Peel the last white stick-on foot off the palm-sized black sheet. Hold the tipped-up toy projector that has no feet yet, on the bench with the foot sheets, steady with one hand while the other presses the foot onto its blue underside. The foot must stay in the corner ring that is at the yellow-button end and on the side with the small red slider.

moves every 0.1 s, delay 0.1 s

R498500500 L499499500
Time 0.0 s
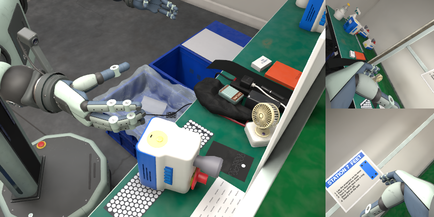C549 R484583326595486526525493404080t513490603i518589604m503590605r489590602e416555385 L494626453532484407408470474081t513510603i518411604m503411605r489410602e414591530

Lm500501500
Li498500500m500516499r500509501
R499499499 Li496500500m500537488r500536496
Li496500500m501547468r502554473
Li497500500m502535463r502543457
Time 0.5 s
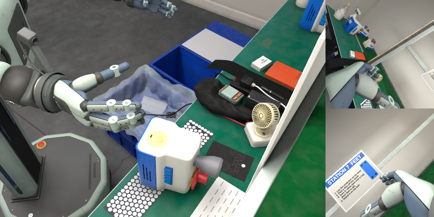C549 R484583326595486526526493404080t513490603i518589604m503590605r489590602e416555385 L494626453532484407408470474068t513510603i514411604m504448592r489447596e414591530

Lm501515473r502520462
hold
Lm500501495
Lm500500496r500499496
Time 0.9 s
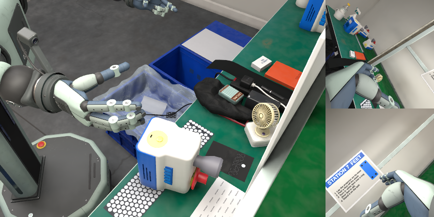C549 R484583326595486526526493404080t513490603i518589604m503590605r489590602e416555385 L494626453532483407408470474061t513511603i513411604m505463565r491467559e414591530

Rm500499500
Ri498500500m500484499r500491501
Ri496500500m500463488r500464495
Ri496500500m501453468r502447473
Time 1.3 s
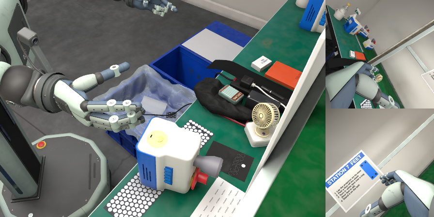C549 R484583326595486526526493404077t513490603i516589604m503571603r489576603e416555385 L494626453532483407408470474061t513511603i513411604m505463562r491466556e414591530

Ri497500500m502465463r502457456
Rr502481464
Rm501496489r501496482
Rm500499495r500499494
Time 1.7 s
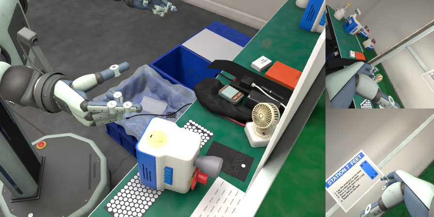C549 R484583326595486526525493404060t513489603i513589604m505536567r491533560e416555385 L494626453532483407408470474061t513511603i513411604m505463562r491466556e414591530

Rm500500496r500500495
R503504502499499502500t500503501i500497501
R511509505498498506500t500507501i500493501r500501498
R521515509496496511500t500509499i500491498
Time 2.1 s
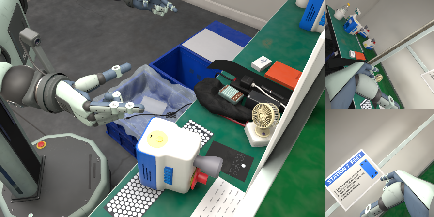C549 R486585327596490528527492404056t513492604i513585605m505536563r491534556e417556387 L494626453532484407408470474061t513511603i513411604m505463562r491466556e414591530

R528520513495495514500t500510494i500490493
R530523514494495515500t500511489i500491489
R530525513494495516500t500511488i500491489e511510511
R530526512494495516500t500510491i500491493e504504505
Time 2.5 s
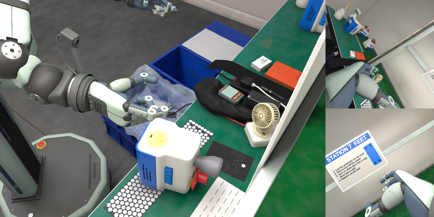C549 R499596334593514535537491407034t513507595i513571594m505536563r491534556e424561393 L495626453532483407408469474061t513511603i513411604m505463562r491466556e414591530

R530526512493496516500t501510496i501490497e504503503
R530527513493497516500t501510498i501490499e507505504
R531529514493497516500t500504500i500495500e508505501
R532530514493498516500t500501500i500495500e508504496
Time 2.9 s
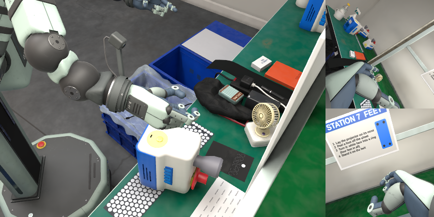C549 R513609340584539538544491411017t514518590i514560591m505536563r491534556e426562393 L494626453532483407408470474061t513511603i513411604m505463562r491466556e414591530

R533531513492499516500e509504493
R533532514492499515500t500501500e513506491
R533533514492500515500t500504500i500499500e518510492
R533534515493502514500t501504500e522515494
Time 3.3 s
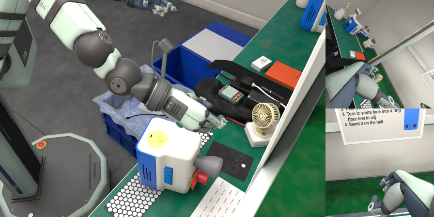C549 R527624346571562533548491413015t514519591i514557592m505536563r491534556e431564390 L494626453532484407408470474061t513511603i513411604m505463562r491466556e414591530

R533535515493503512500t500502499i500497499m500500499e525522499
R532535515493504511500t501506498i502492497m500500498r500500498
R531536516494506510500t500501500i500499500m500501500r501500500
R529538517496508508500i499503501m500500501r500500501e528536508
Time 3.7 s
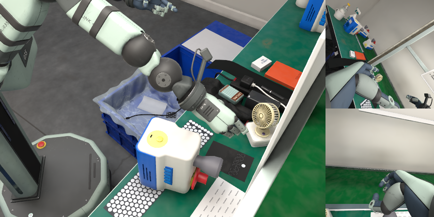C549 R541640352561576522544491411008t514524590i515552590m505536561r492534555e442576391 L495626453532483407408470474061t513511603i513411604m505463562r491466556e414591530

R526540518497511506500r500500501e527538504
R521540516499514504500e524541505
R514540515502516503500e521544507
R507536513504516502500
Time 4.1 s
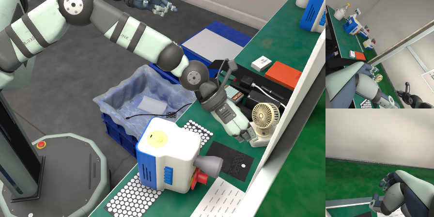C549 R551658359558581509526493404012t514522591i514557592m505536563r492534556e452592394 L495626453532484407408470474061t513511603i513411604m505463562r491466556e414591531

R501529509505515500500
R497521505504513499500 L498499499
R496516503504509500500
R497509502503505500500
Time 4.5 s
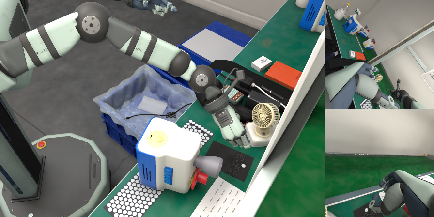C549 R551668362558581504507499400012t514522591i514557592m505536563r492534556e455602395 L494626453532483407408470474061t513511603i513411604m505463562r491466556e414591531

R498503500
R498500499500501500500
hold
hold
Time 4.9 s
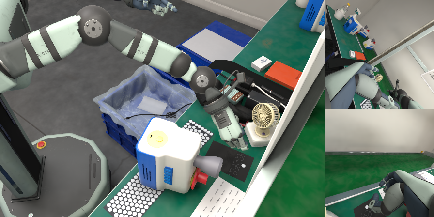C549 R551669362558581503505500400012t514522591i514557592m505536563r492534556e456603395 L494626453532483407408470474061t513511603i513411604m505463562r491466556e414591531

R499502500 L499502499
R499508500e501512500 L499508499e502509499
R499515499e501520500 L499515499e501517499
R499522499e501525500 L499522500e502523499
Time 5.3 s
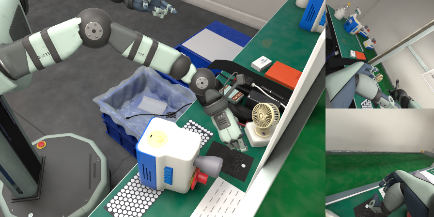C549 R551673362558581503505500400012t514522591i514557592m505536563r492534556e456607395 L494630453532484407408470474061t513511603i513411604m505463562r491466556e414595530

R499524499e502526499 L499525500e504524499
R499524499e502526499 L499524499e504524499
R499520499e501524499 L499520499e502522499
R499518499e501522499 L499518499e501521499
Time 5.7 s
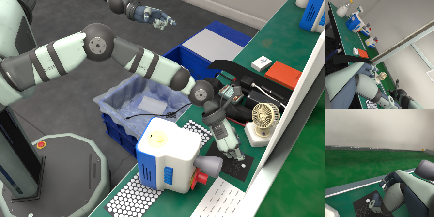C549 R551684362558581503505500400012t514522591i514557592m505536563r492534556e456616395 L494640453532483407408470474061t513511603i513411604m505463562r491466556e415605531

R498518500e501522499 L499518500e501520499
R498520499e501523499 L499520500e502521499
R499517499e501522499 L499517499e501519499
R499511500e500517499 L499511499e499515499
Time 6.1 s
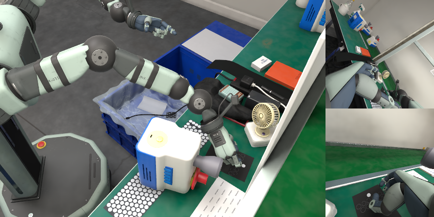C549 R551692362558581503505500400012t514522591i514557592m505536563r492534556e456625395 L494649453532483407408470474061t513511603i513411604m505463562r491466556e415614531

Re499509500
hold
hold
hold
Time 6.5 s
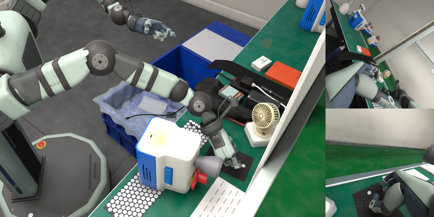C549 R550693362558581503505500400012t514522591i514557592m505536563r492534556e456626396 L494649453532483407408470474061t513511603i513411604m505463562r491466556e414615531

hold
R506509496
R512517494500499499500
R513520493
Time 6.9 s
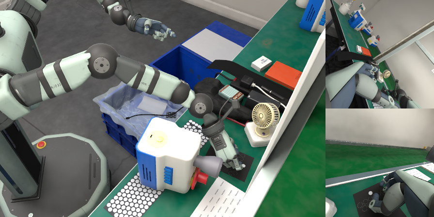C549 R553697361559581503505500400012t514522591i514557592m505536563r492534556e458632394 L494650453532483407408470474061t513511603i513411604m505463562r491466556e414615531

R511517495
R505513497
R501510499
R499506500
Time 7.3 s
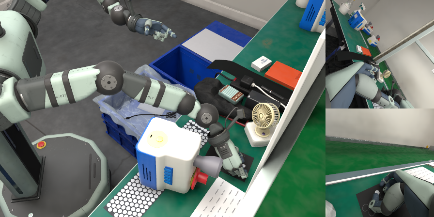C549 R557702360559581503505500400012t514522591i514557592m505536563r492534556e460639391 L494650453532483407408470474061t513511603i513411604m505463562r491466556e414615531

R499507500
R499508500
hold
hold
R499503500
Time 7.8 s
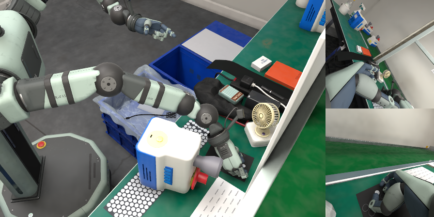C549 R557702360559580502505499400012t514522590i514557592m505536563r492534556e460640390 L494650453532483407408470474061t513511603i513411604m505463562r491466556e414615531

R499498500
R499498502501500500500
R498498503
R498500503
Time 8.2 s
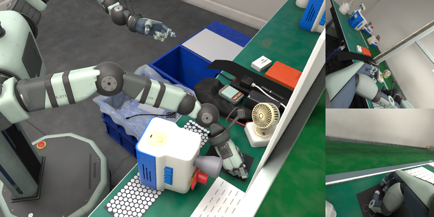C549 R557702360559581503505500400012t514522591i514557592m505536563r492534556e460639391 L495650453532484407408469474061t513511603i513411604m505463562r491466556e414615531

R498501501
hold
hold
R499502499t500504500i500497500
Rt500505500i500495500
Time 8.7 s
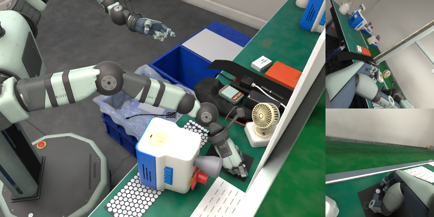C549 R557702361559581503506500400012t514522591i514557592m505536563r492534556e460640391 L494650453532483407408470474061t513511603i513411604m505463562r491466556e414615531

hold
Ri500495500
Ri500495500
Rt500501500i501495500
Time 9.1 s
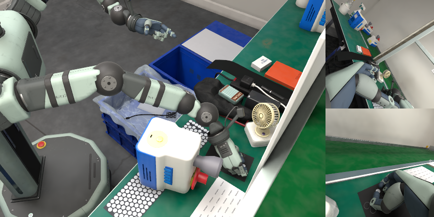C549 R557702361559581503505500400004t514527591i515551592m505536563r492534556e460640391 L494650453532483407408470474061t513511603i513411604m505463562r491466556e414615531

Rt500502500i501495500
Rt500502500i501495500
Rt500504500i500500499
Rt500500499i500498499
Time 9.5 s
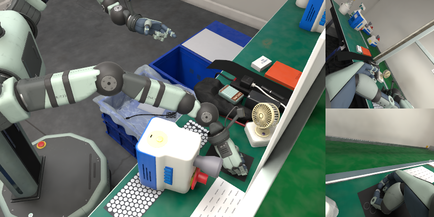C549 R557702361559581503505500400001t514528591i516548593m505536563r492534555e460640391 L494650453532483407408470474061t513511603i513411604m505463562r491466556e414615531

Rt500502498i500496497m500500499r500500499
Rt501503498i501494497m500500497r500500497
hold
Ri501495498m500500497
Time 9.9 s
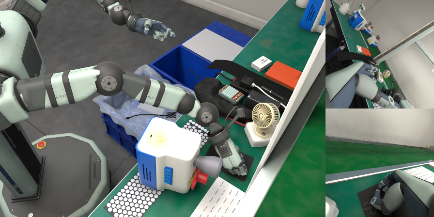C549 R557702361559581503505500400001t515528590i515547592m505536561r492534554e460640391 L494650453532483407408470474061t513511603i513411604m505463562r491466556e414615531

Rt500505498m500500497r500500498
Rr500500498
Rm500500497r500500498
R498501500
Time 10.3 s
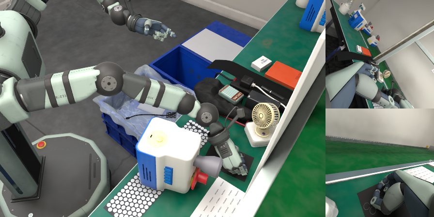C549 R557702361559581503505500400001t515528591i516547592m505536557r491534552e460640391 L494650453532483407408470474061t513511603i513411604m505463562r491466556e414615531

R498499500m500500498r500500498
R498496500
R499493500t500504498i500496498m500501499r500501498
R499491499t500503499i500497499m500501500r500501499
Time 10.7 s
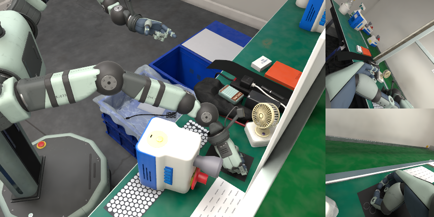C549 R557701361559581503506500400001t514528591i516547592m505536555r491534550e459638391 L494650453532483407408470474061t513511603i513411604m505463562r491466556e414615531

R498491499i501497498m500500501r500501500
R498491499r500500501
R499490500m500500502
R499492500
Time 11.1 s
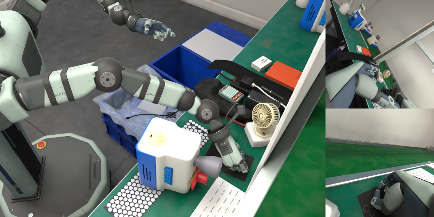C549 R557698361559581503506500400001t514528591i516547592m505537556r491535549e459636391 L494650453532483407408470474061t513511603i513411604m505463562r491466556e414615531

hold
hold
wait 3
R498498498
hold
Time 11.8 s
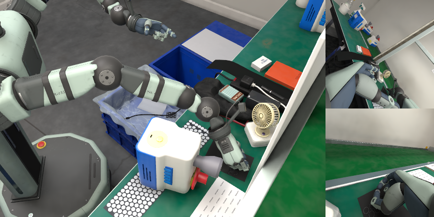C549 R557697361559581503506500400001t514528591i516547592m505537557r491535550e459635391 L494650453532483407408470474061t513511603i513411604m505463562r491466556e414615531

R498499499
hold
hold
R497493501503498499500 L500499497501500497500t500498500i500501500
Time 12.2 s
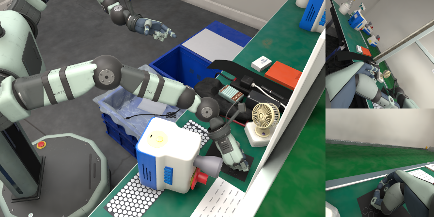C549 R557696361559581503506500400001t514528591i516547592m505537557r491535550e459635391 L494650453532483407408470474061t513511603i513411604m505463562r491466556e414615531

R495485504507496498500 L500498495502499495500t500495501i500504501
R493479506510495497500 L500496494503499493500t500493501i500507501
R491476508511494497500 L501496492503499491500t500491497i500510496
R491475510512493497500t501503498i500498499r500500501 L502496492504499490500t500489492i500511492
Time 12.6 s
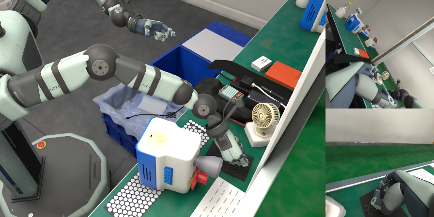C549 R554688364561577518513513402001t514528591i516547592m505537557r491535550e456621389 L495649450531484406406480472049t513503604i513420605m505463562r491466556e417617529

R491476510513492497500 L502497492504499490500t500489488i500510488
R490477510513492496500 L501496492504499490500t500490489i500509490
R490477510513493496500 L501496492503499490500t500490493i500509494
R490478511513493497500e489478486 L502496492503499490500t501490497i501509498
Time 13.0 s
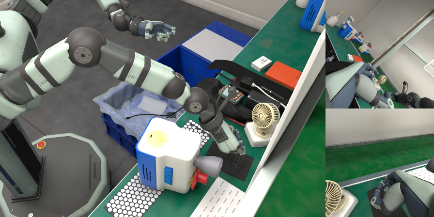C549 R551678370562568539525530408001t515528590i516547592m505537557r491535551e450607383 L496647447530485406405496470028t513489591i513433592m505463562r491466556e422619527

R489479511513492497500 L502497492504499490500t501494499i501505500
R488479512512492497500 L501496492504499490500i501505500
R488480512512493496500 L501496492503499490500t500499500i500505500
R488480513513493496500 L501496492503499491500i500504500
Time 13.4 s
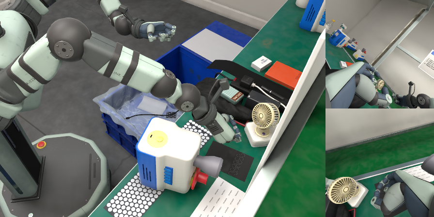C549 R546669376560556557536545418001t515528590i516547592m505537557r491535551e445598376 L497646444529486405406512469018t514483591i514441591m505463562r491466556e426622524

R487481513513492497500 L502497493504499491500t500498500
R487482514513492497500 L502496493504500490500t500496500
R486483514513493496500 L501496493503499490500t500499499i500502499
R486484514512493496500 L501496492503499490500t500493498i501508497m500500499r500500498
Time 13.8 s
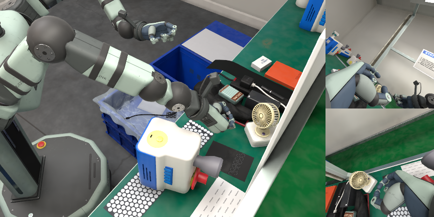C549 R540661382555540573547557433001t515528590i516547592m505537557r491535551e439592367 L499645441528488405409527469014t514480590i514443591m505463562r491466556e430625520

R485484515512492497500 L501496492504499490500t500498500i500501500m501500500r500501500
R484484516513492497500 L501496492504499490500t500497499i500503499r500500499
R484485516513492496500 L502496493503499490500t500501501i499496502m500500501r500500501
R484486516512492496500 L502496493503499491500
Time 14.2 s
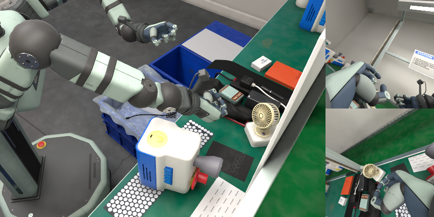C549 R534654389548522585557566451001t515528590i516547592m505537557r491535551e435590359 L500643437528489405414542470009t514477590i515446591m506463562r491466555e433627517

R483486517512493496500 L501496493503499491500
R482487518513493497500 L501496493504499490500i500499500
R482488518513492497500 L501496493504499490500
R482489518513492496500e500505488 L502496492503499490500
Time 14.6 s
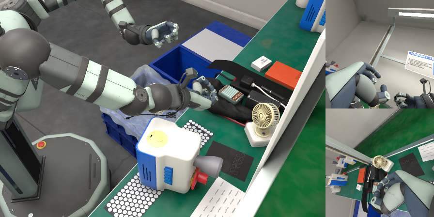C549 R526648397539504592565570470001t515528590i516547592m505537557r491535551e433590352 L501642434528491404422555472012t514478590i514443592m505463562r491466556e436629513

R481489519512493496500 L501497492503499490500
R480490520512493496500 L501496493504499490500e505509494
R479490521513492496500 L501495492504499490500e504512497
R479491520513492497500 L502496491503499491500e505511494
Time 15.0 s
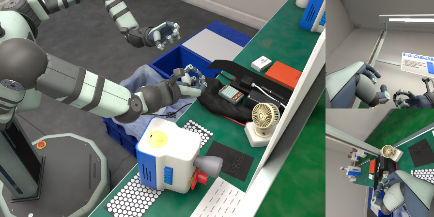C549 R518642406528484595571570491001t515528590i516547592m505537557r491535551e433592347 L502640430527492404431568475012t514478590i514443592m505463562r491466556e438633510

R480491520512492497500 L503496489503499491500
R480492520512493496500 L504496484503499492500
R481494519511494496500 L504496480502500495500
R484495515508495497500 L504498482501500498500
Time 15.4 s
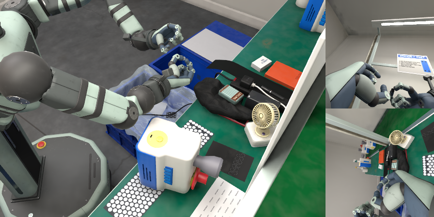C549 R509639414517466592574566510001t515528590i516547592m505537557r491535551e435596344 L504639423527493404439576477012t514478590i514443592m505463562r491466556e441635505

R488496511506496498500 L503498486
R493497506 L501498493
R497498502501499500500 L499499498
hold
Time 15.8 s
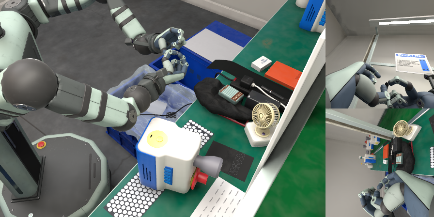C549 R506637417513461591575564517001t515528590i516547592m505537557r491535551e436597343 L506639419527493404440576477012t514478590i514443592m505463562r491466556e443636502

R499500501
hold
hold
R499499501 L498499501
R499500502 L497498501
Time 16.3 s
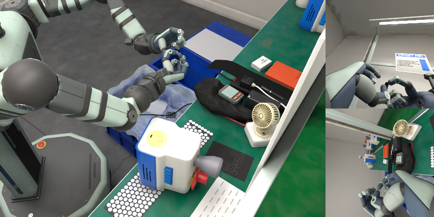C549 R506638417513461591575564517001t515528590i516547592m505537557r491535551e436598343 L505639420527493404440576477012t514478590i514443592m505463562r491466556e442636502

hold
hold
hold
L501501497
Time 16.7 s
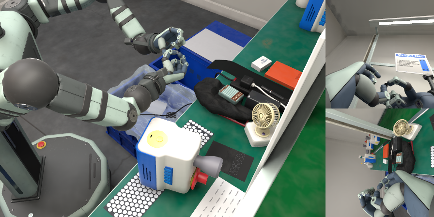C549 R506638417513461591575564517001t515528590i516547592m505537557r491535551e437598343 L505638420527493404440576477012t514478590i514443592m505463562r491466556e442635502

L502502493
L502501492
L502500493
L501500496
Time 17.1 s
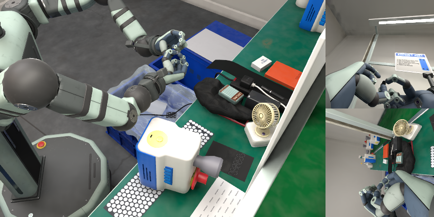C549 R506638417513461591575564517001t515528590i516547592m505537557r491535551e437598343 L507639416527493404440576477012t514478590i514443592m505463562r491466556e444637499

L500499498
hold
L498499500
hold
hold
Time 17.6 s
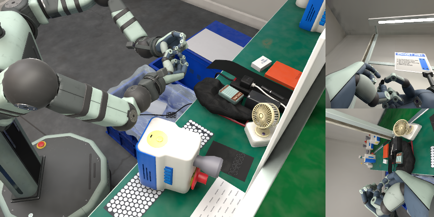C549 R506638417513461591575564517001t515528590i516547592m505537557r491535551e437598343 L507639416527493404440576477012t514478590i514443592m505463562r491466556e444637498

L498499501503495501500
L498498500507490502500
L498498500510488503500
L498498500510488504500
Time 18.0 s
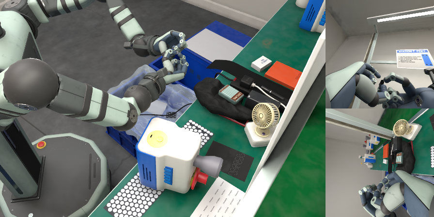C549 R506638417513461591575564517001t515528590i516547592m505537557r491535551e437598343 L507639416539503408440577477012t514478590i514443592m505463562r491466556e442631500

L498499500509489504500
L498499501507492502500
L498499501504496501500
hold
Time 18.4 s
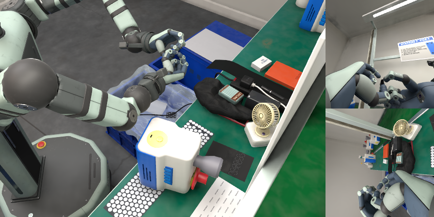C549 R506638417513461591575564517001t515528590i516547592m505537557r491535551e437598343 L507640416549513414440577478012t514478590i514443592m505463562r491466556e440624501

hold
hold
Lt501497500i501504500
L498499501t501495500i501505500
Li500505500
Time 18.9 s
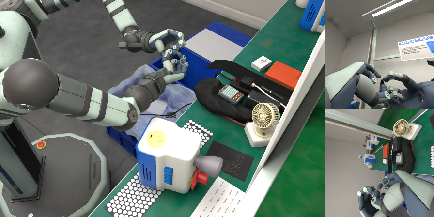C549 R506638417513461591575564517001t515528590i516547592m505537557r491535551e437598343 L507639416549514414440577478008t514475590i515446592m505463562r491466556e440624501

Li500505500
L499499501i500505500
Lt500499500i501505500
Lt500498500i501505500
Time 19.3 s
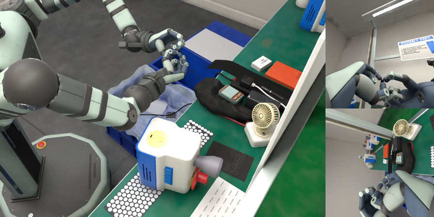C549 R506638417513461591575564517001t515528590i516547592m505537557r491535551e437598343 L507639416549514414440577478002t515472591i515452592m505463562r491466556e440624501

Lt500497500i501505500
Lt500500499i500501499
Lt500498498i500503497m500500499r500500498
Lm500500497
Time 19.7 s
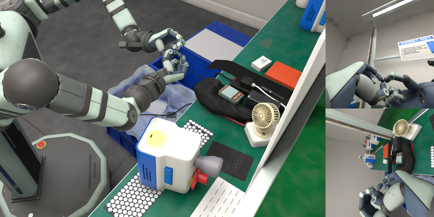C549 R506638417513461591575564517001t515528590i516547592m505537557r491535551e437598343 L507639416549514414440577478002t515472590i516453592m505463562r491466555e440624502

Lt500497499i500504499r500500497
Lm500500497
Lm500500498r500500498
Lr500499498
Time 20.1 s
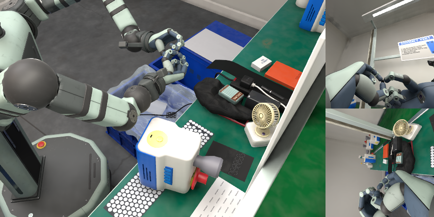C549 R506638417513461591575564517001t515528590i516547592m505537557r491535551e437598343 L507639416549514414440577478002t514472591i515453593m505463558r491466552e440624502

Rt500501499i500498499
Rt499500500i500499500
Rt500499500i500501500
hold
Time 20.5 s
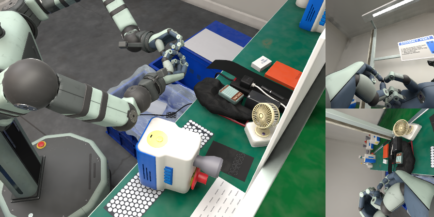C549 R506638417513461591575564517002t514528590i515548592m505537557r491535551e437598343 L507639416549514414440577478002t514472591i515454593m505463558r491465551e440624502

Rt500498500i500502500
Rt500496500i499506499m500500502r500500502
Rt500493500i499509499m500500504r500499503
Rt500493501i499508499r500499503
Rt499496501i499505500m500500503r500499503
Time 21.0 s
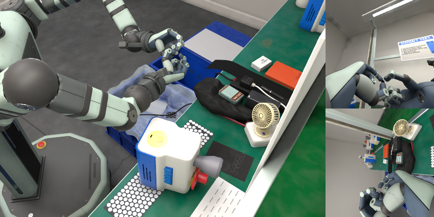C549 R506638417513461591575564517011t514522590i515555591m505537560r492534553e437598343 L507639416549514414440577478002t514473591i515454593m505463558r491465551e440624501

Rt500499500r500500502
hold
hold
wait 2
R501499490497500496500t499496500i499504500
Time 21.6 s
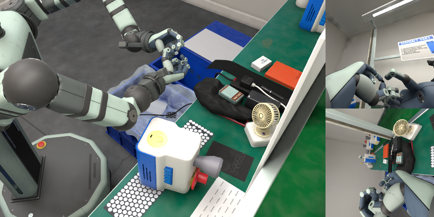C549 R506638417513461591575564517014t514520590i514558591m505537562r491534555e437598343 L507639416549514414440577478002t514473591i515454593m505463558r491465551e440624501

R503499479493500493500t499493501i499507500 L498500501
R504498475490499490500t498491501i499510500 L495501499501499498500
R504497478487499488500t499489503i499511503 L492501498502498497500
R504496482486499487500t499489507i499510507 L488502497503497496500
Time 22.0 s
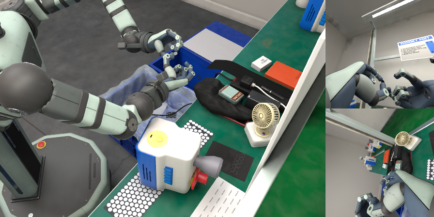C549 R508638408508472596583555509029t513511592i513569593m505537562r491534555e434597340 L505640416550514415442578478002t514473591i515454593m505463558r491465551e440624501

R503494485486499487500t500488510i500511510 L486502497504497495500
R503494487486499487500t501489510i500510510 L485503495505498494500
R503495488486498487500t501489507i501510506 L486503495505497494500
R502496488486498487500t501491502i500508501 L487504495504497494500
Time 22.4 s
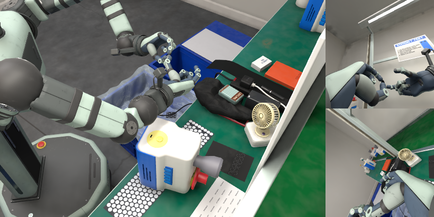C549 R510637402502492600592538501052t513496604i512584605m505537562r491534555e431594340 L500641414555516418449584482002t514473591i515454593m505463558r491465551e441625499

R502495487486498488500t500495500 L487504495504497494500
R502495488486498488500t499496499 L487503494504497494500e505510496
R502495488486498487500 L487503494504497495500e504513497
R502496488486498487500 L488503494504497495500e504512497
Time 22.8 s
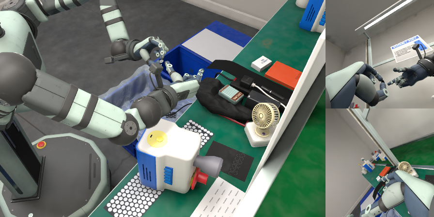C549 R511636396500512599598520498059t513489603i512585605m505537562r491534555e430592342 L495643411560516422457589485002t514473591i515454593m505463558r491465551e443629497

R501496488486497488500 L488503494505497494500e504512498
R501496489486497488500 L489503493505497494500e504513496
R500497489486497488500 L489504493504497494500e504515494
R500497489486497488500 L489504493504497495500e504514496
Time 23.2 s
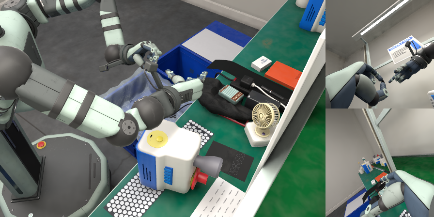C549 R512635390500533594600501500059t512489603i512585605m505537562r491534555e428590343 L491645408565516426465593490002t514473591i515454593m505463558r491465551e444634495

R500497489485497489500 L490503494504497495500e503513496
R500496489485497488500 L491503493504497494500e504513495
R499497489486496488500 L491504492505497494500e503514494
R499498489486496489500 L491503492505497495500e502513495
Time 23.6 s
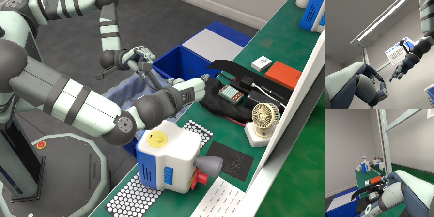C549 R513635385503552585598484507059t512489603i512585605m505537562r491534555e427588345 L487646404570516430473596495002t514473591i515454593m505463558r491465551e446640492

R499499489485496489500 L491504492504497495500e502516494
R499498489485496489500 L492504491504497494500e503516492
R499498490485496489500 L492504491505497494500t501497499i501504497m500500499e502514492
R498499490485496489500 L493504490505497495500e501513492
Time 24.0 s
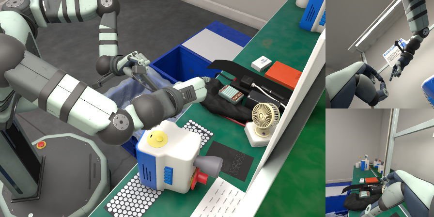C549 R513635379508569572594470518059t512489603i512585605m505537562r491534555e426587348 L484648400574515434481598502002t514473591i515454593m505463558r491465551e447646489

R498500490485496489500 L493504490504497495500e501513490
R498500490485495489500 L494503490504497495500e501514490
R497500489485495490500 L495504491505496495500e500514492
R497499490485496490500 L495504490505496494500e500512490
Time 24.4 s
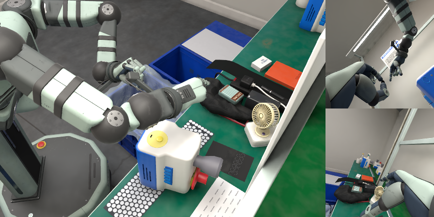C549 R513636373516581556586461532059t512489603i512585605m505537562r491534555e425585351 L483650396578514439488599508002t515473591i516454592m505463557r491465551e447652485

R496500491485495490500 L494504489504497494500e499514491
R496501490485495490500 L495504489504497495500e499513491
R497502489485495490500 L496504489505497495500e499511489
R497502490485495491500 L496504488505496495500e499511490
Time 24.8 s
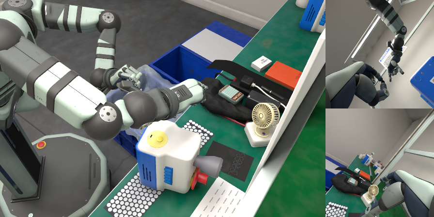C549 R512637368526588539577457547059t512489603i512585605m505537562r491534555e424584354 L481652391582512444496599514002t515473591i516454592m505463557r491465551e447658481

R496502490484495491500 L497503488505496495500e498512489
R495502490484495491500 L497504488504497495500e497513490
R495502490484494491500 L497504488504497495500i500502499e497512489
R495503490484494491500 L498504488505497495500e497512489
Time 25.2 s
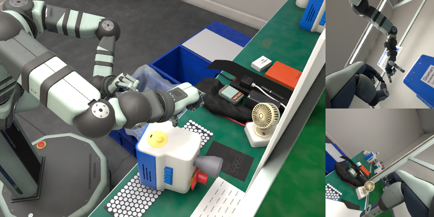C549 R511638363537591520566460563059t512489603i512585605m505537562r491534555e423582358 L481654385586509449502598521002t515473591i516454592m505463557r491465551e446663476

R495504490484495491500 L498504487505497495500e497511489
R495503490484495492500 L499504487505496495500e496512489
R495504490484494492500 L499504487505496495500e495514489
R495505490484494492500 L500505486505497495500e494515489
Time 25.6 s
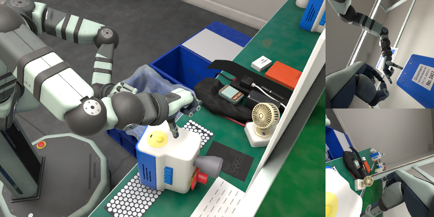C549 R510640357548588502556468577059t512489603i512585605m505537562r491534555e423581362 L481656379589506455508595529002t515473591i516454592m505463557r491465551e444668471

R494505490484494493500 L500505486504497495500e495511488
R494504491485495493500 L500504487504497495500e496506486
R494504491486495494500 L500503488504497496500
R495503493488496495500 L500502491503497497500
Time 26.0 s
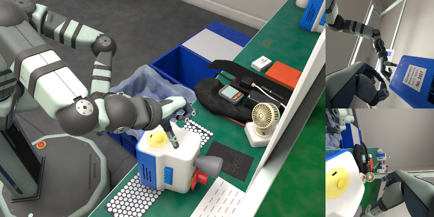C549 R509642352557581487546481587059t512489603i512585605m505537562r491534555e423581365 L481658373591503459513592536002t515473591i516454592m505463557r491465551e442672465

R496503495492497496500 L500502493502498497500
R498501498496499498500
hold
hold
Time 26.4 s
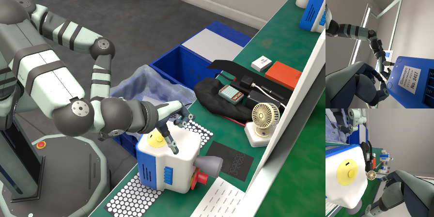C549 R508643350560578483543486589059t512489603i512585605m505537562r491534555e423581367 L482659371592501461515591538002t515473591i516454592m505463557r491465551e441672463

L499499501t500495498
hold
hold
Ri501505498m500500501
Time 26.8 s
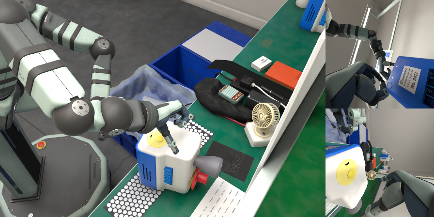C549 R508643350560578483543486589059t512489603i512585605m505537562r491534555e423581367 L482659371592501461515591538002t515472591i515454592m505463557r491465551e441672463

Rt500495498i502511496m499503512r500500505
Rt498487493i503517491m498521529r499508525
Rt499483489i504520487m498555532r497540541
Rt500485488i503516488m499567516r498564530
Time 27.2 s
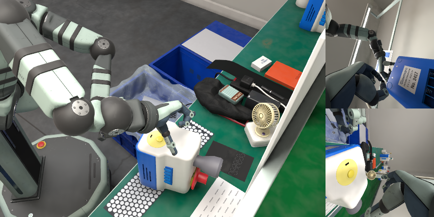C549 R508643350560578483543486589080t511478597i515601598m503557592r490542583e423581367 L482659371592501461515591538001t515472591i515453592m505463557r491465551e441672463

Rt502491492m500549501r499563508
Rm500523494
Rt501499498m500510495r501515494
Rr500510495
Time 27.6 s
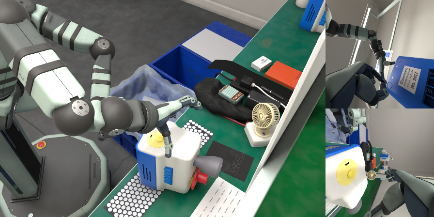C549 R508643350560578483543486589080t513469589i517610590m503608593r489604591e423581367 L482659371592501461515591538001t515472591i515453592m505463557r491465551e441672463

R499502501498499499500t500503503i501495504m500497504r500500502
R499508501495498498500t500504505i501494505m500495504r500497503
R499515502492498497500t499504504i500494505m500495504r500495504
R500520502490498496500t500504503i500496503m500496502
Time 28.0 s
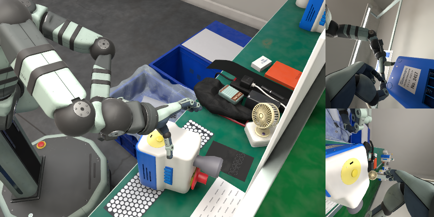C549 R508647350563575479541491591080t513473593i518605594m503605595r490605593e424581369 L482659371592501461515591538001t515472591i515453592m505463557r491465551e441672463

R500522502492498497500
R499521501496498498500
R499518500t500499499i500498501
R499513500t500503501i500496502m500498501
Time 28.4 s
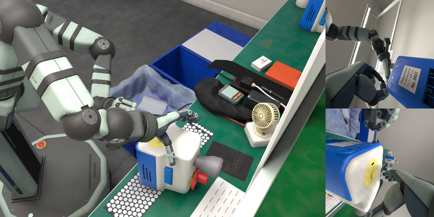C549 R509656350566571475539496592080t513475595i518602596m503603597r490604594e429584369 L482659371592501461515591538001t515472591i515453592m505463557r491465551e441672463

R499508501t500501501i500499500m500500501
Ri500499501
Rt500505503i500496502m500499500r500495503
Ri500497502m500498501r500499500
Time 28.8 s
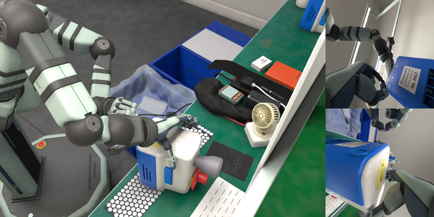C549 R509658350566571475539496592080t513477596i518600598m503602597r490603594e430585369 L482659371592501461515591538001t515472591i515453592m505463557r491465551e441672463

Rt500499499i500503498m500501499r500501500
hold
hold
R499498501
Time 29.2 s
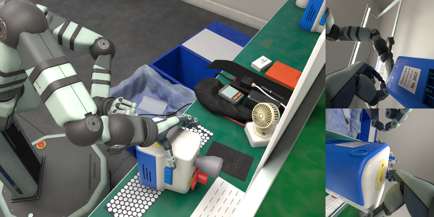C549 R509658350566571475539496592080t513477596i518602596m503603597r490604594e430585369 L482659371592501461515591538001t515472591i515453592m505463557r491465551e441672463

hold
Rt500499500
Rm500500501
hold
Rt500502501i500499501m500499501r500496502
R499500502t500506503i500495503m500495503r500493504 L501500500
R499502502t500509505i500492505m500492505r500490506 L503500499500501500500
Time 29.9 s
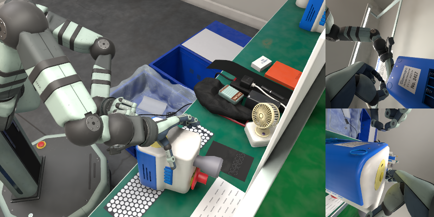C549 R509658351566571475539496592080t513478597i518601597m503602598r490600596e430585369 L482659371592501461515591538001t515472591i515453592m505463557r491465551e441672463

Rt500510506i500490506m500490506r500489506 L504500499
R499500502t501501501i500490506m500489505r500489504 L506500499501501500500
Rt502495496i500501499m500488503r500489502 L505500499500502500500
Ri500502498m500489501r500494501 L504500500
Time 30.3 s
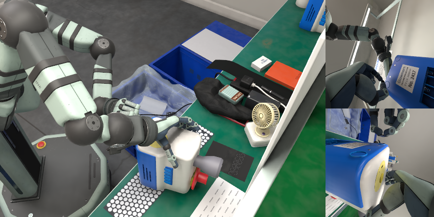C549 R509658351566571475538496592080t511479598i517595601m503589605r490586602e430585369 L484659370591502459516591538001t515472591i515453592m505463557r491465551e442671463

Rt501507503i500495502m500502500r500501500
Rt500515506i500490504r500504500 L499499500
Rt500520507i500487505m500501500r500502500
Rt501514505m500497500r500498500
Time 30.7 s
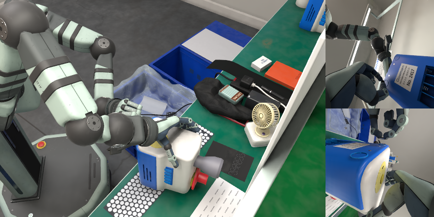C549 R509658351566571475539496592080t510487601i517593602m503590605r489588602e430585369 L485659370591501458516591538001t515472591i515453592m505463557r491465551e442671463

Rt502508503i500488504m500497500
L501499501501503502500
Rr500501500 L503498500502506504500
Rt505508502i500490503r500502500 L503498500503506505500
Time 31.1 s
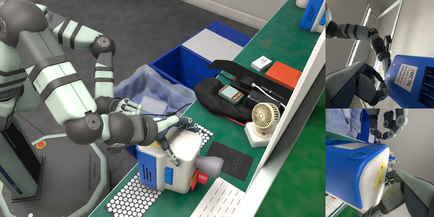C549 R509658351566571475539497592080t509487601i517592602m503588605r489586602e430584370 L486659370589505454515591538001t515472591i515453592m505463557r491465551e443669465

L502498500502505504500
Ri500491503r500499500 L501498500501503502500
R500502501 L501499500
Rt504506502i500490504m500497501 L500500500
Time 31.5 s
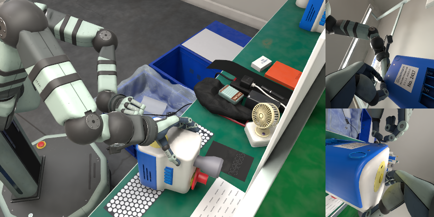C549 R509658351566571475539497592080t509489602i517593602m503589604r489586602e430585369 L487659369586509451513591539001t515472591i515453592m505463557r491465551e444667468

hold
Rt504505502i500488504r500501500
Ri500489503m499498500
hold
L500499500501501501500
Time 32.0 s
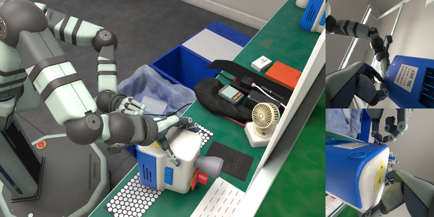C549 R509658351566571475539497592080t509487601i517592602m503588605r489586602e430585369 L487659369586509451513591539001t515472591i515453592m505463557r491465551e444667468

Rt505508502i500490503r500499500 L501499500501502503500
L501499501501502503500
L501499501
L501499500
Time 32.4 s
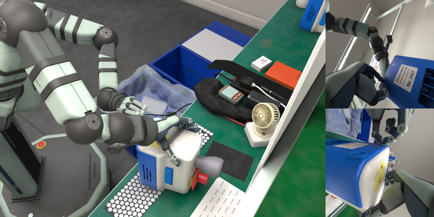C549 R509658351566571475539497592080t510489602i517592602m503589605r489586602e430585369 L487659369585513449511591541001t515472591i515453592m505463557r491465551e445665469

Rt505505501i500491503m500497500r500501500 L501499500500501500500
L501499500
L501499501500500500500
Ri499489504m500497501
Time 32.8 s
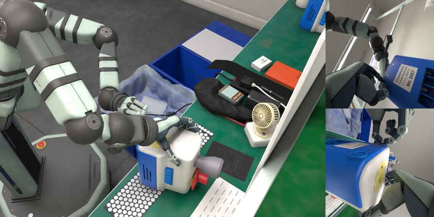C549 R509658351566571475539497592080t510489602i517592602m503588604r489586602e430585369 L488659369584513448511591541001t515472591i515453592m505463557r491465551e445665470

hold
hold
Ri500490503r500499500 L500500501499501498500t500498499i500501500
L500500501498502497500t500499500i500501500
L500500500498501498500t500501500i500499500
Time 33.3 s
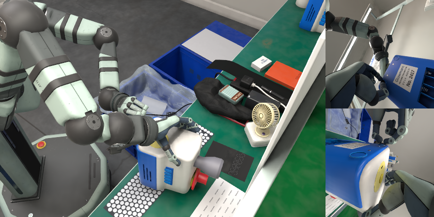C549 R509658351566571475539497592080t510489601i516592602m503588605r489586602e430585369 L488659369584511447513591540001t515472591i515453592m505463557r491465551e445665469

Rt504504501i501489503r500501500 L500500500
Lt500502500i500498500
Lt500503500i500498500
Lt500506501i499496500
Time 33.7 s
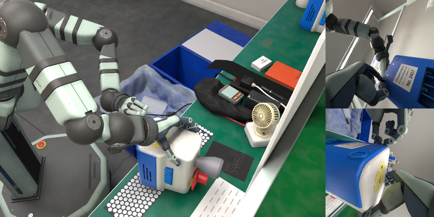C549 R509658351566571475539497592080t510489601i517590602m503588605r489587602e430585369 L488659369584510447514591539003t515473591i515452592m505463557r491465551e444666469

Rt504505502i500492503r500499500 Li499496500
Lt500505501
Lt500501500i500498500m500500501r500500501
Li500498500m500500502
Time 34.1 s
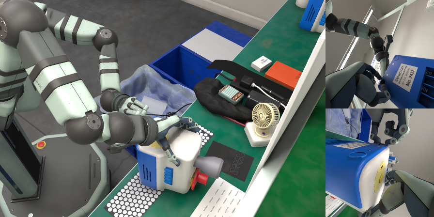C549 R509658351566571475539497592080t510488601i517592602m503588605r489586602e430585369 L488659369584510447514591539010t515478591i515448592m505463558r491465551e444666469

Lt500499500i500499500
L500499500t500499500
Lt500499500
Lt500499500
Lt500498499i500501499m500500504r500501504
Lt500497499i500503499m500500502r500501503
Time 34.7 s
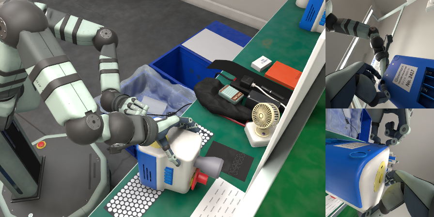C549 R509658351566571475539497592080t510488601i517592602m503588605r489586602e430585369 L488659368584510447514591539009t515477591i515447592m505463559r491465552e444666469

Lm500500499r500501500
L498499501r500500498
L496499502i500498500m500500502r500500501
L496500502t500497499m500500502
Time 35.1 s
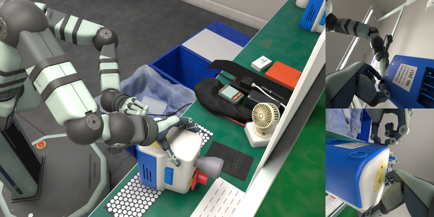C549 R509658351566571475539497592080t510488601i517592602m503588605r489586602e430585369 L488659369584510447514591538006t515475590i515449591m505463559r491466553e444666469

L497502503501498501500t500499500
L498505504502497502500m500500501
L499506504502495502500
Rt504505501i500491503m499497501r500501500 L500506504502495502500
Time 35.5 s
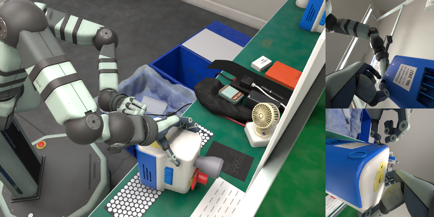C549 R509658351566571475539497592080t510488602i517592602m503588605r489586602e430585369 L487661370585512449511591541006t515474590i515447591m505464562r491466555e444666469

L500505502502497502500
L501502501501498501500
Rt504504501i501490503r500499500 L502500500
L502499499
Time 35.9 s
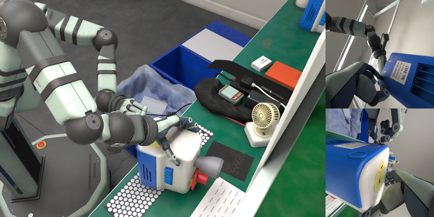C549 R509658351566571475539497592080t510489601i517592602m503588606r489587602e430585369 L487663370587515454507590543006t515474590i515447591m505464562r491466555e444667469

L503499499
L503499499
L502500500
hold
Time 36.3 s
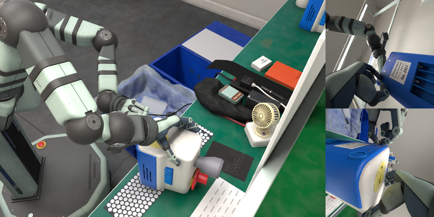C549 R509658351566571475539497592080t510488601i517591602m502587606r489586602e430585369 L489662370587515454508590543006t515474590i515447590m505464562r491466555e444667468

Li500500501
Li499500502
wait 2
L503501500e499503500
Le499504500
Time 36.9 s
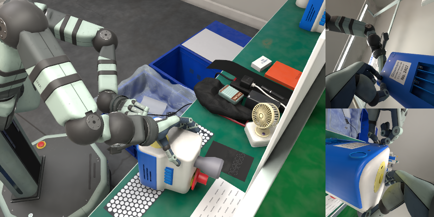C549 R509658351566571475539497592080t510488601i517591602m502587606r489586602e430585369 L488662370587514453508590542006t515474590i515448591m505464562r491466555e444667468

L504501500
Li500499502
L504501500i499499502
hold
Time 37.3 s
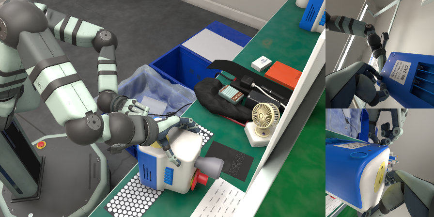C549 R509658351566571475539497592080t510488601i517591602m502587606r489586602e430585369 L489662370587514453508590542006t515474590i515448591m505464562r491466555e444667468

Rt503504501m501497500r500501500
Li499498502
hold
hold
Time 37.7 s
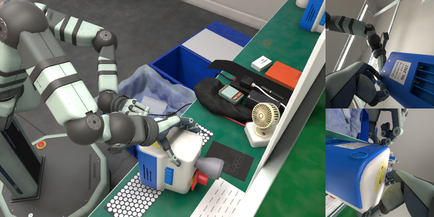C549 R509658351566571475539496592080t510488601i517591602m503587606r489586602e430585369 L489662370587514453508590542006t515474590i515447591m505464562r491466555e444667468

Li499498503
hold
hold
R497502502 L504501500
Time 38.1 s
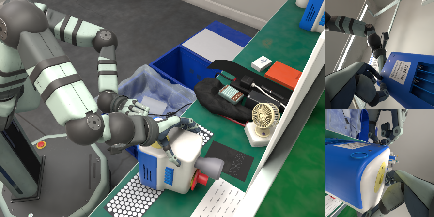C549 R509658351566571475539496592080t510488601i517591602m503587606r489586602e430585369 L489662370587514453508590542006t515474590i515447592m505464562r491466555e444667468

R496502503 L504501499
hold
hold
hold
hold
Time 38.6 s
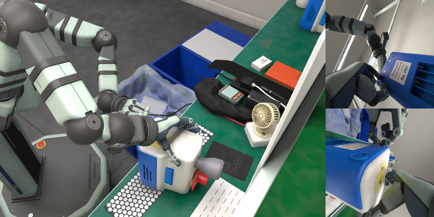C549 R509658351566571475539496592080t509488601i516590603m503587606r489586602e430585369 L489662370587514453508590542006t515474590i515448591m505464562r491466555e444667468

R498502502 L502501501
L499501502i499497503
L496501503
Ri501493502m500498500r500499500 L493500505
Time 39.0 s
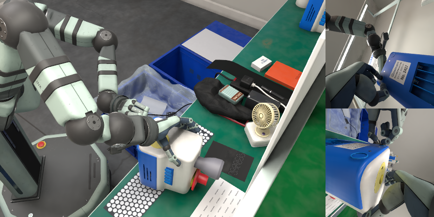C549 R509658351566571475539496592080t509488601i517590603m503587606r489586602e430585369 L488663370587515454508590543006t515474590i514446593m505464562r491466555e444667469

L489497514500504500500
L487494523500509500500i500501499
L490490528500510500500
L494489526500508500500
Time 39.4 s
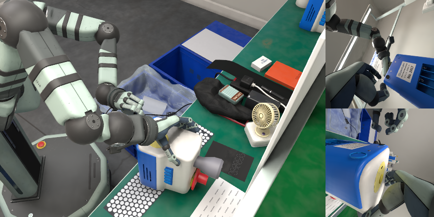C549 R509658351566571475539497592080t510488601i517590602m503587605r489586602e430585370 L483660378582515445511590542007t515474590i514446593m505464562r491466555e446663480

L497491521500507500500i501501498e500488528
R500502500 L499493515500505500500e499492521
L499496509i500501499
L499498503500501500500
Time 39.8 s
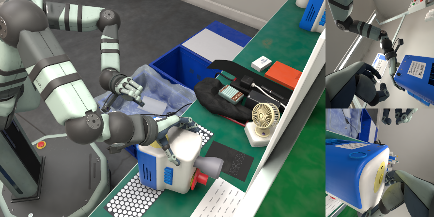C549 R509658351566571475539497592080t510488601i517590602m503587605r489586602e430585369 L483657385578515440514590541006t515474590i515447592m505464562r491466555e445659489

hold
hold
Rt502504502i501496502r500501500
R499501501t501501501i500499501m500499500
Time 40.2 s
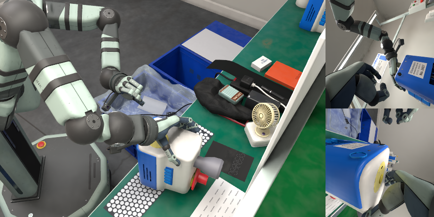C549 R509658351566571475539497592080t510488601i517591602m503587605r489586602e430585369 L483657385578515439514590541006t515474590i515447592m505464562r491466555e445658489

Rt500500499i500499500m500501500
R499500501t501500500i500499500
Rt500500499i500500499m500501500r500501500
R499499500t501499500m500502500r500502500
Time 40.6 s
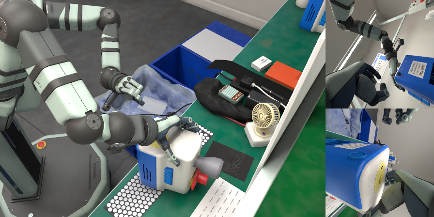C549 R509658351566571475539496592080t509486600i517592602m503588605r489587602e430584369 L483657385578515439514590541006t515474590i515447592m505464562r491466555e445658489

Rt502497499i500503498m500504499r500503500
R499496501t506492496i500509495m500509496r500508497
R499489501t503487492i501513492m500513492r500511494
R499480501t500487490i501514491m500514490r500518488
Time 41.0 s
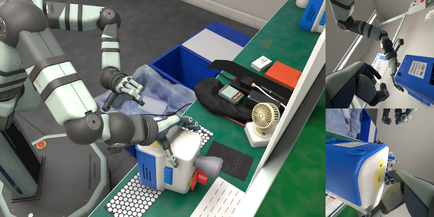C549 R509656351566571475539496592080t513478597i517600597m503597601r489595600e429584369 L483657385578515439514590541006t515474590i515447592m505464562r491466555e445658489

R498471500t500491493m500514489r500513491e491494507
R497465499i500505496r500508494
R497465498t501498498r500505495
R497469496i500501499r500504497
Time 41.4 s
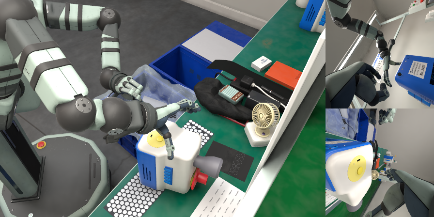C549 R508643350566571475539496592080t513469590i517610590m503610591r489608590e423581371 L483657385578515439514590541006t515474590i515447592m505464562r491466555e445658489

R497475496
R498481498
R499490500
R499496500
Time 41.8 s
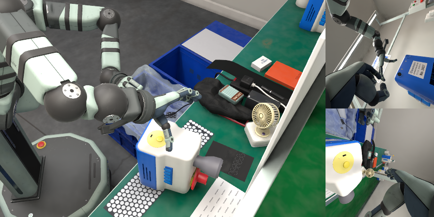C549 R508635349566571475539496592080t513469589i517610590m503611591r489611588e420579370 L483657385578515439514590541006t515474590i515447592m505464562r491466555e445658489

hold
hold
hold
hold
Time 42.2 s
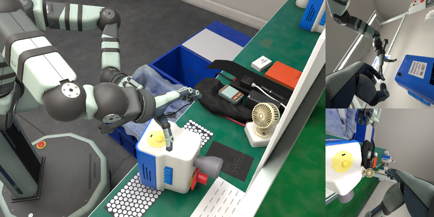C549 R508635348566571475539496592080t513469589i517610590m503611591r489611588e420579370 L483657385578515439514590541006t515474590i515447592m505464562r491466555e445658489

hold
hold
hold
hold
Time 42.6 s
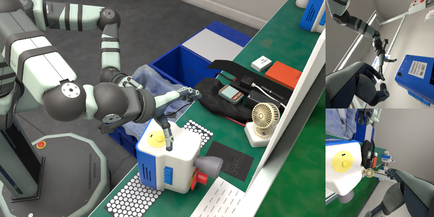C549 R508635348566571475539496592080t513469589i517610590m503611591r489611588e420579370 L483657385578515439514590541006t515474590i515447592m505464562r491466555e445658489

done
